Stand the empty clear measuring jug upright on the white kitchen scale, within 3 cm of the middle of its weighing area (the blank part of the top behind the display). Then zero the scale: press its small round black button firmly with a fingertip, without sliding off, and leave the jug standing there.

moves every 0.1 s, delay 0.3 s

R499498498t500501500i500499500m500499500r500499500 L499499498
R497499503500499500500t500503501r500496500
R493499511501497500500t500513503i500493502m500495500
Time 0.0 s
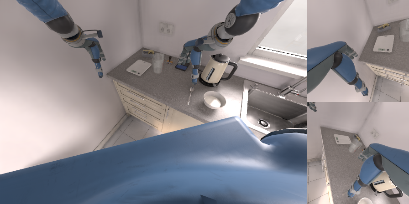C554 R550594377500600500476500597154t526483696i537667699m507668700r478668694e576436288 L414600396500600500524500403154t526517696i537333698m507332700r478331694e434456286

R488501523501495501500t500502501i500498501m500497500 L499498499
R482502536502493501500m500498500
R477504546503490502500
R473504555504489502500
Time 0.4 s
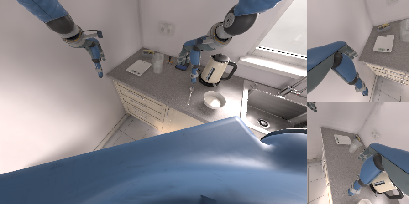C554 R549594379500600500474500597148t526490698i537663700m507665700r478665694e577437289 L414600396500600500524500403154t526517696i537333698m507332700r478331694e434456287

R471504559505488503500
R470504561505487503500
R470504561505487503500
R470504562506487504500
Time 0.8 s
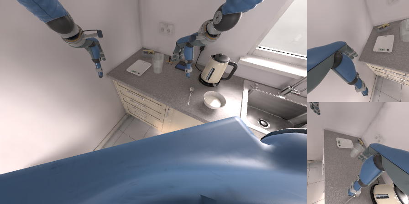C554 R542596393499600501464498593152t526486697i537664700m507664700r478664694e581442300 L414600396500600500524500403154t526517696i537333698m507332700r478331694e435456286

R470504562506487504500
R470504562507488504500
R470504562507488504500
R470504563507488504500 L499499498
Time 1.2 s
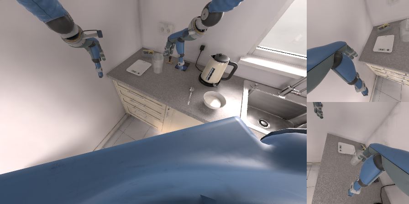C554 R532599413497600503450496587152t526486697i537664700m507664700r478664694e589453315 L414599396500600500524500403154t526517696i537333698m507332700r478331694e434456286

R470504563507488505500
R471504563506488505500
R473504560506488505500
R475504557506489505500
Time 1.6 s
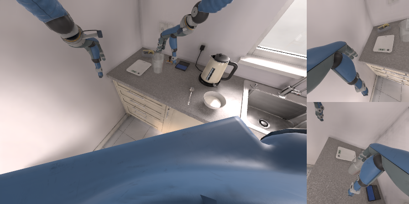C554 R522601433494600506438492578152t526486697i537664700m507664700r478664694e597469329 L414599396499600500524500403154t526517696i537333698m507332700r478331694e434456285

R480503548506492505500
R484502536506494505500
R490501523
hold
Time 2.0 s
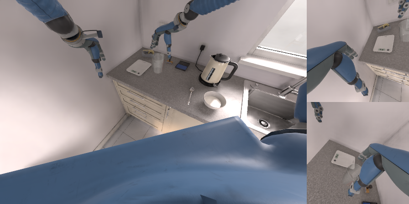C554 R513603452491599507428489568152t526486697i537664700m507664700r478664694e601492343 L414600396499600500524500403154t526517696i537333698m507332700r478331694e434456285

R497498503503500502500
L499498498
R498498498
hold
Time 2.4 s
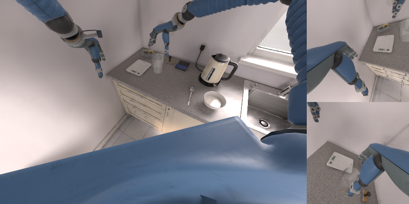C554 R510604460488599510426484565152t526486697i537664700m507664700r478664694e600504348 L414599395500600500524500403154t526517696i537333698m507332700r478331694e434456285

hold
hold
hold
R498496497
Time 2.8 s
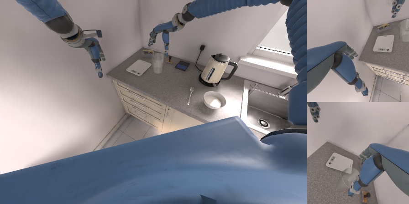C554 R510603460487599511426483565152t526486697i537664700m507664700r478664694e601505348 L414599395500600500524500403154t526517696i537333698m507332700r478331694e434456285

R498495496
L499499498
hold
hold
hold
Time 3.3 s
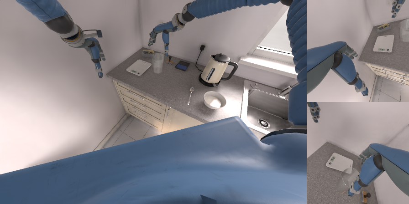C554 R510603460487598511426483565152t526486697i537664700m507664700r478664694e601504348 L414599395500600500524500403154t526517696i537333698m507332700r478331694e434456285

R499506499
R499516498
R499529498
R499538498t500506501i500496500m500496500r500496500
R499543499m500495500r500495500
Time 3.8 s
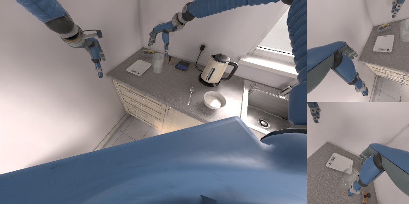C554 R510603460487598511426483565152t526486697i537664700m507664700r478664694e601504348 L414600395500600500524500403154t526517696i537333698m507332700r478331694e434456285

R500544498t500509500i500493500m500492500r500492500
R500538498t500511500i500489500m500488500r500488500
R500529498t500510500i500489500m500488500r500488500
R499517498t500511500i500490500m500488500r500488500 L499498498
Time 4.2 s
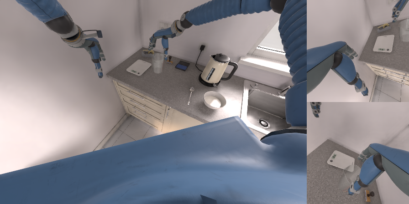C554 R509614460487599511426483565143t527491698i537659700m507661700r478661694e600510350 L414600395500600500524500403154t526517696i537333698m507332700r478331694e434456285

Rt500511500i500490500m500488500r500488500
Rt500510500i500490500m500495500r500488500
Rt500499500i500502500m500499500r500497500
Rt500504500i500501500m500499500
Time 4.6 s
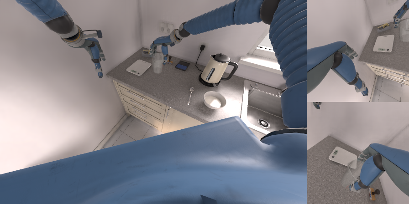C554 R510625460487599511426483565117t527504698i537647700m507647699r478647694e600517352 L414600395500600500524500403154t526517696i537333698m507332700r478331694e434456285

Rt500510501i500498500m500497500
Rt500513501i500494500m500496500
hold
R499499498t500512500i500494500m500494500r500499500
hold
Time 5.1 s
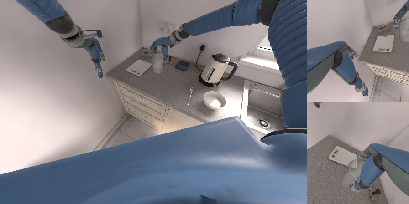C554 R509626460487599511426483565111t527507698i537643700m507645700r478639694e600518352 L414599395500600500524500403154t526517696i537333698m507332700r478331694e434456285

hold
Rt500512500
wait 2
R498490498
R495481499
R488467501501502500500
R478457504501505500500
R463458507500509500500
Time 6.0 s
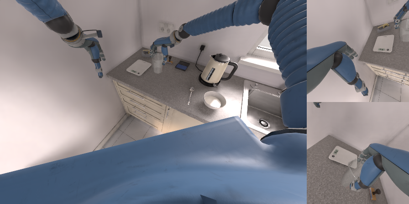C554 R510626460487599511426483565110t527508698i537642700m507644700r478639694e599517352 L414600395500600500524500403154t526517696i537333698m507332700r478331694e434456285

R450466510500514499500
R439479513500517499500e410476504
R433488516501520498500e398484502
R431493517502521498500e393496499
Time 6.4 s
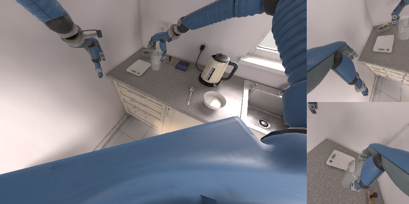C554 R504616461486598512429482568110t527508698i537642700m507644700r478639694e594509351 L414599395500600500524500403154t526517696i537333698m507332700r478331694e434456285

R431496516502520499500
R437502514503518499500
R445509511503514499500
R458514508504509499500
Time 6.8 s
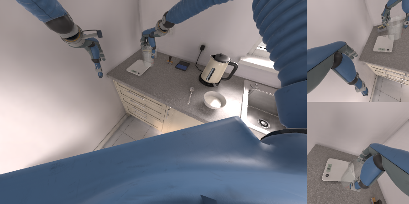C554 R486612466490599512444484581110t527508698i537642700m507644700r478639694e568501351 L414600395500600500524500403154t526517696i537333698m507332700r478331694e435456285

R472516505504505499500
R485512501 L501498499
hold
R499501498
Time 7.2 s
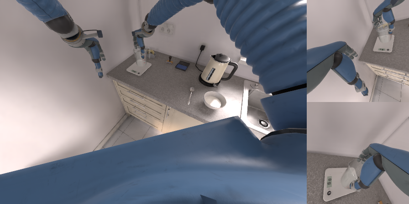C554 R469615471492599513458485589110t527508698i537642700m507644700r478639694e541504349 L414599395500600500524500403154t526517696i537333698m507332700r478331694e436456285

L501498498
hold
hold
hold
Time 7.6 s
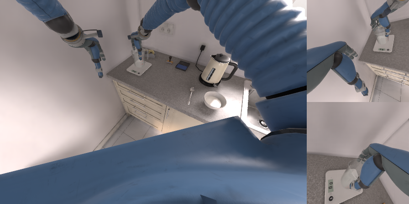C554 R465618472493599515460483590110t527508698i537642700m507644700r478639694e535507348 L414599395500600500524500403154t526517696i537333698m507332700r478331694e436456284

R500500498
R500502497
R500505497
R500506497
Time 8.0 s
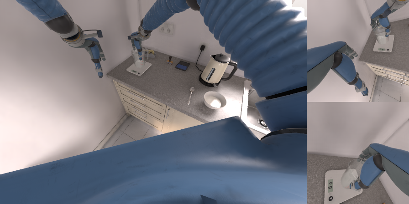C554 R465618472493598516460483590110t527508698i537642700m507644700r478639694e535507348 L414599395500600500524500403154t526517696i537333698m507332700r478331694e435456285

R500506497
R500505497
R500504497
R500505497
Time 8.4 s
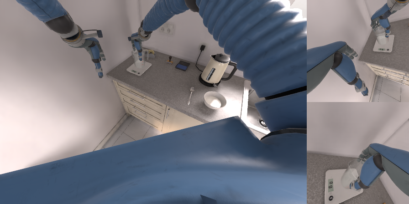C554 R465620472493599516460483590110t527508698i537642700m507644700r478639694e534508348 L414599395500600500524500403154t526517696i537333698m507332700r478331694e435456285

R502497497t498512500
R501497497
hold
hold
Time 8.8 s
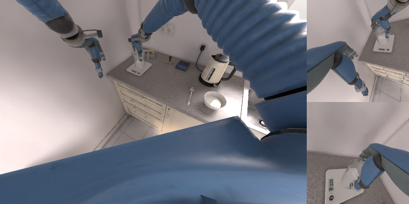C554 R465622472493598516460483590110t527508698i537643700m507644700r478639694e534509348 L414599395500600500524500403154t526517696i537333698m507332700r478331694e435456285

hold
hold
Rt500510501m501495500
Rt500504500i500498500m500498500
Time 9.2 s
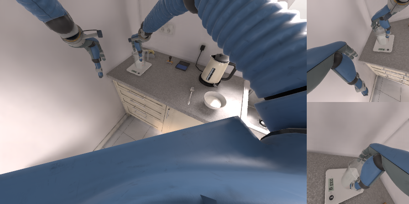C554 R465621472493599516460483590110t526508698i537642700m507644700r478639694e534509348 L414600395500600500524500403154t526517696i537333698m507332700r478331694e435456285

Rt500499500i500501500m500501500r500501500
Rt500498500i500502500m500502500r500502500
Rt500498500i500504500m500503500r500504500
Rt500497500i500504500m500504500r500505500
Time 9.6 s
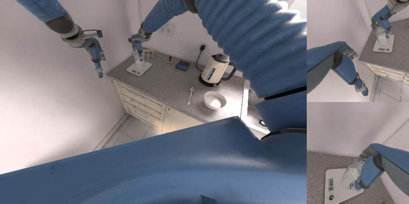C554 R465621472493599516460483590111t526507698i537642700m507645700r478639694e534509348 L414599395500600500524500403154t526517696i537333698m507332700r478331694e435456285

Rt500494500i500506500m500506500r500511500
Rm500503500
hold
hold
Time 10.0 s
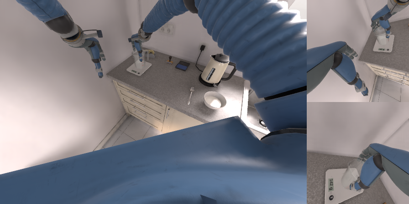C554 R465621472493598516460483590117t526504698i537646700m507648700r478642694e534509348 L414599395500600500524500403154t526517696i537333698m507332700r478331694e435456285

Rt500497500i500503500m500502500r500503500
R500492497t500492500i500508500m500508500r500508500
R500483497
R500468498r500505500
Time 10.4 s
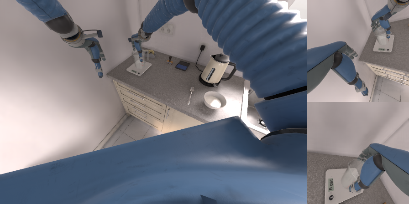C554 R465621472493598516460483590126t526499698i537650700m507651700r478651694e534509348 L414599395500600500524500403154t526517696i537333698m507332700r478331694e435456285

R500454497
R502448490499500500500
R504447480498500499500
R509461463496500499500
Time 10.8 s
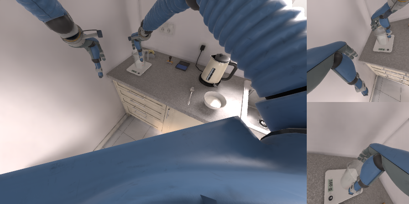C554 R465618472493598516460482590142t526491698i537658700m507659700r478659694e534506347 L414600395500600500524500403154t526517696i537333698m507332700r478331694e435456285

R513478449495500498500
R517494438494499498500
R519503433493499497500
R520506432492499496500
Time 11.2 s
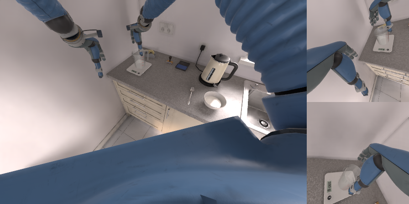C554 R467602468493599516460483590142t526491698i537658700m507659700r478660694e537493343 L414600395500600500524500403154t526517696i537333698m507332700r478331694e435456285

R520506432491500496500
R518506435491500496500
R517506439492500496500
R514505450493500497500
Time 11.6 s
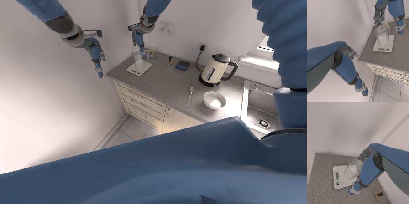C554 R473601449494599512460487591142t526491698i537658700m507659700r478660694e537476333 L414599395500600499524499403154t526517696i537333698m507332700r478331694e435456285

R511504461494500497500
R507503475495499498500
R503502486
hold
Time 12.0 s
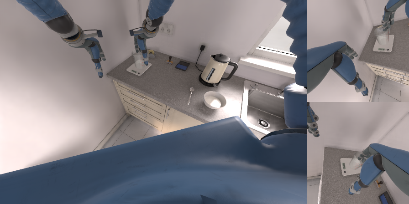C554 R479603430497600506460493591142t526491698i537658700m507659700r478660694e535466323 L414599396500600500524500403154t526517696i537333698m507332700r478331694e435456285

hold
hold
hold
hold
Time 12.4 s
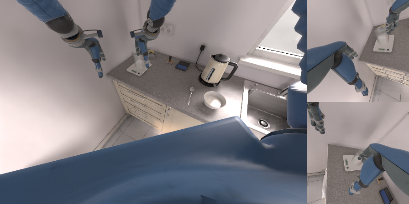C554 R481604424499600503459497591142t526491698i537658700m507659700r478660694e536464322 L414600396500600500524500403154t526517696i537333698m507332700r478331694e435456286

R500498498t517511503i500509497m500503500
Rt567548497i502526490m500522498r499510498
Rt592593472i507554470m500553487r497534490
Rt570625440i508553466m501567474r495546482
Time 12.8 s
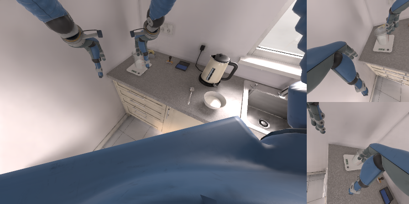C554 R481604424499600502459498591142t526491698i537658700m507659700r478660694e537464322 L414599396500600500524500403154t526517696i537333698m507332700r478331694e435456285

Rt503626426i506535474m501551473r493552470
Rm501529479r495536473
Rt474534479i501507492m500511490r498513489
Rt486507498i501500499m500496503
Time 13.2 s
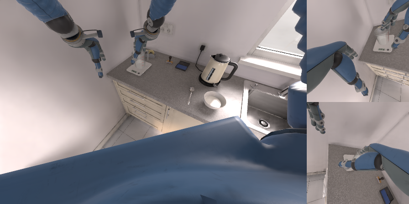C554 R481604424498600502459497591105t623581672i544710673m507712687r475693684e537464322 L414600396500600500524500403154t526517696i537333698m507332700r478331694e435456285

Rt492493512i503486513m500443531r502466523
Rt485481522i504472523m501358514r506394526
Rt474471525i504466525m502339442r510346471
Rt466474517i501467520m501394411r509378418
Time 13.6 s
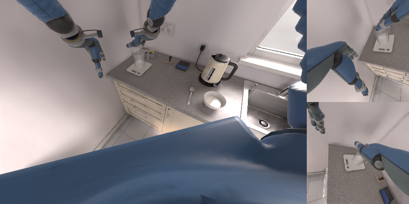C554 R481604424499600502459498591045t598661621i546725659m508738669r470724663e537464322 L414600396500600500524500403154t526517696i537333698m507332700r478331694e435456285

Rt475484507i500478511r505449411
Rt489496498m500498479
Rt498495501m500500489
Rm500501492r500501496
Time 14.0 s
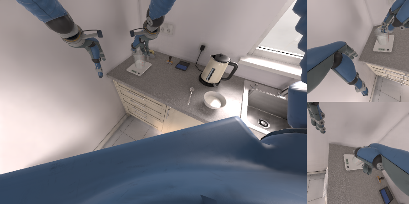C554 R481604424499600501459499591000t568634649i551687688m509565632r481565642e537464322 L414600396500600500524500403154t526517696i537333698m507332700r478331694e435456285

R500506499
R500516498t499498501
R500533498
R500549499
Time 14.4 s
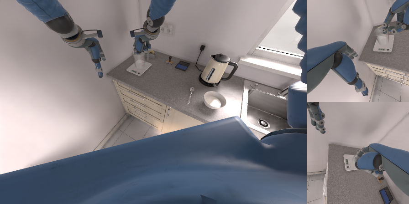C554 R481604424499600502459498591000t557626650i550676693m509563605r482560596e537464322 L414600396500600500524500403154t526517696i537333698m507332700r478331694e435456285

R500562499
R500570499
R500570498
R500568498
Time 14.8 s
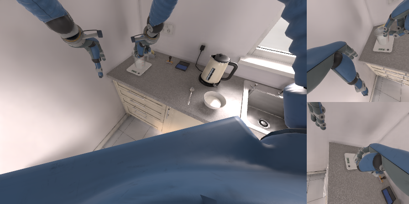C554 R481612424499600501459498591000t556624651i550676693m509564604r482561595e534468325 L414599396500600500524500403154t526517696i537333698m507332700r478331694e435456286

R501556498e470549516
R500543498
R501526498
R500513498
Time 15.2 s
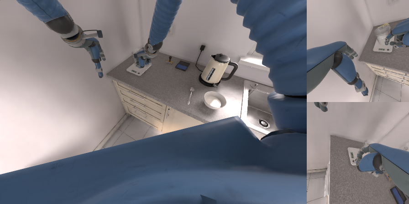C554 R481634424499600501459499591000t556624651i550676693m509564604r482561595e525482332 L414600396500600500524500403154t526517696i537333698m507332700r478331694e435456285

hold
hold
hold
hold
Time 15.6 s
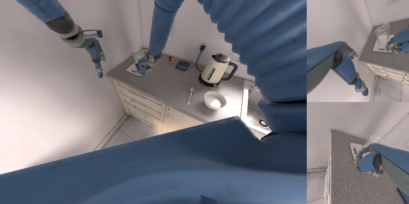C554 R481646424499600501459498591000t556624651i550676693m509564604r482561595e519491334 L414600395500600500524500403154t526517696i537333698m507332700r478331694e435456285

hold
hold
R502499499
hold
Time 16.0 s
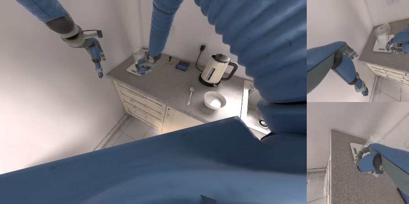C554 R481646424499600502459498591000t556624651i550676693m509564604r482561595e518491334 L414600396500600500524500403154t526517696i537333698m507332700r478331694e435456285

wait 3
R500500499
R500502499
R500503499
R501504499
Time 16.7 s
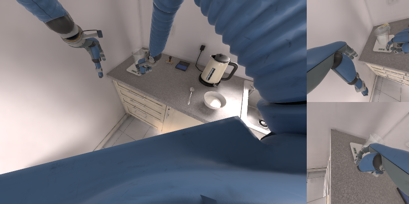C554 R481647424499600502459498591000t556624651i550676693m509564604r482561595e518492334 L414600396500600500524500403154t526517696i537333698m507332700r478331694e435456285

R501505499
R501505498
R500505498
R500504498
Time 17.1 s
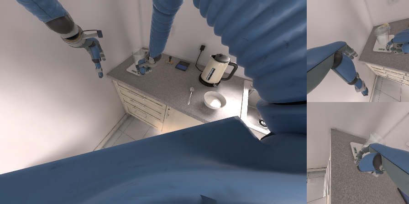C554 R481648424499600502459498591000t556624651i550676693m509564604r482561595e518493334 L414600396500600500524500403154t526517696i537333698m507332700r478331694e435456285

R500504499
R500505499
R500506498i500500501
R500506498
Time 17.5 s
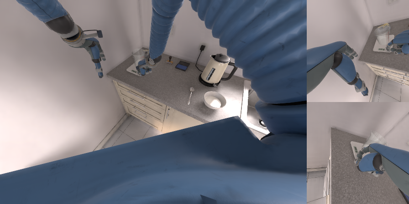C554 R481650424499600502459498591000t556624651i550676693m509564604r482561595e517494334 L414600396500600500524500403154t526517696i537333698m507332700r478331694e435456285

R501498499500500500500
hold
R500498499
Ri500501499
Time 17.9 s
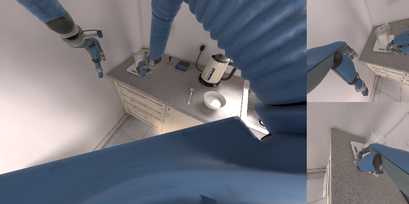C554 R481651425498600503459496591000t556624651i550675694m509564604r482561595e516495335 L414600396500600500524500403154t526517696i537333698m507332700r478331694e435456286

R500499498
Ri500501499
R500498498499500499500
R500491498
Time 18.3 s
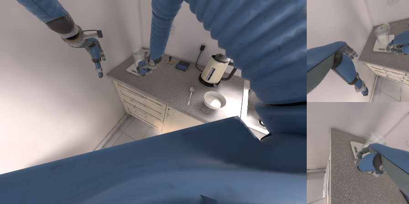C554 R481651425498600503459496591000t556624651i550675694m509564604r482561595e516495335 L414600396500600500524500403154t526517696i537333698m507332700r478331694e435456285

R501481498
R508466498
R517453497
R533447495499500500500
R546446494
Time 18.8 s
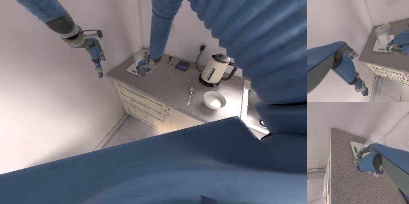C554 R481649424499600502459497591000t556624651i550676693m509564604r482561595e517494334 L414600396500600500524500403154t526517696i537333698m507332700r478331694e435456285

R556449493
R560452493
R560455493
R557458493
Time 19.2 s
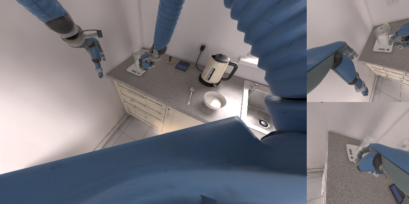C554 R489634424499600503459497591000t556624651i550676693m509564604r482561595e526481331 L414600395500600500524500403154t526517696i537333698m507332700r478331694e435456285

R547464493
R537472494
R522482496
R512490497
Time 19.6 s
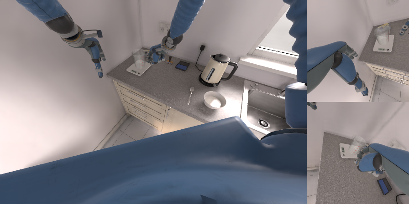C554 R507620422498600503459496591000t556624651i550676693m509564604r482561595e546467329 L414600396500600500524500403154t526517696i537333698m507332700r478331694e435456285

hold
hold
hold
R499498498
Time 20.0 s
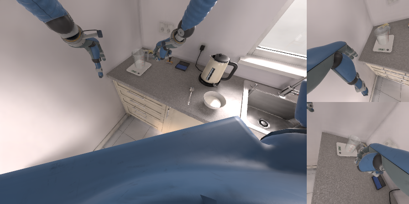C554 R516613421498600502459497591000t556624651i550676693m509564604r482561595e559462327 L414599396500600500524500403154t526517696i537333698m507332700r478331694e434456286

hold
hold
hold
R497498498
hold
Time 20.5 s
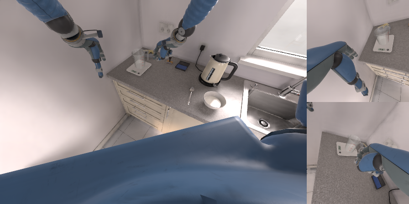C554 R517613421499600502459498591000t556624651i550676693m509564604r482561595e560462327 L414600396500600500524500403154t526517696i537333698m507332700r478331694e435456285

hold
hold
hold
Rt500499502i499499501
Rt499482520i497498502m500499512r500498504
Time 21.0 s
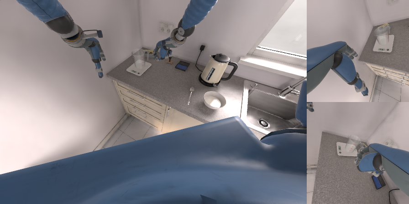C554 R517613421499600502459498591000t556624651i550676693m509564604r482561595e560462326 L414600396500600500524500403154t526517696i537333698m507332700r478331694e435456285

Rt492445542i492494504m500509552r500494530
Rt478388546i489492505m499550585r497531584
Rt479393527i491493503m498600577r496587592
Rt480418503i495496502m498590540r497610559
Rt489459493m499552508r499576514
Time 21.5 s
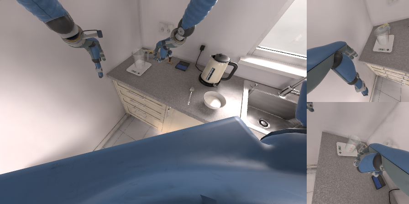C554 R517613421499600502459498591000t554604673i546674695m509562623r482556604e560462327 L414600396500600500524500403154t526517696i537333698m507332700r478331694e435456285

Rm500517499r500529499
Rr500510499
Rr500505499
hold
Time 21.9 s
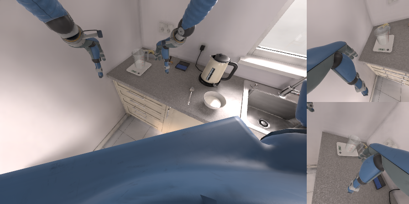C554 R517613421499600502459498591149t529489699i537668698m507661700r478659695e560462327 L414600396500600500524500403154t526517696i537333698m507332700r478331694e435456285

Rm500501500
hold
hold
hold
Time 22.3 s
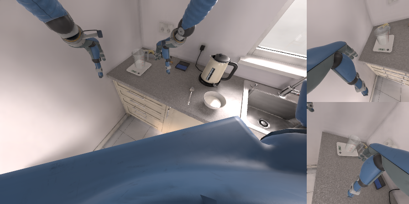C554 R517613421499600502459498591154t527483696i537667698m507667700r478669694e560462327 L414600396500600500524500403154t526517696i537333698m507332700r478331694e435456285

hold
hold
hold
hold
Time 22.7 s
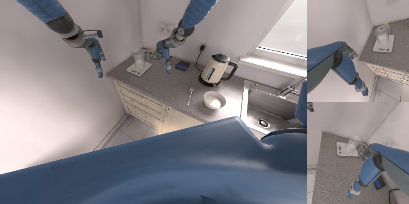C554 R517613421499600502459498591154t527483696i537667698m507668700r478669693e560462326 L414600396500600500524500403154t526517696i537333698m507332700r478331694e435456285

hold
hold
hold
hold
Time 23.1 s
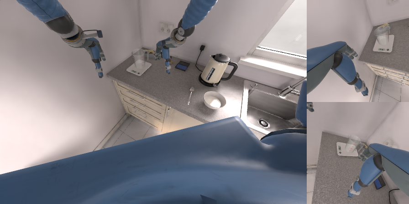C554 R517613421499600502459498591154t527483696i537667698m507668700r478669693e560462326 L414600396500600500524500403154t526517696i537333698m507332700r478331694e435456285

done
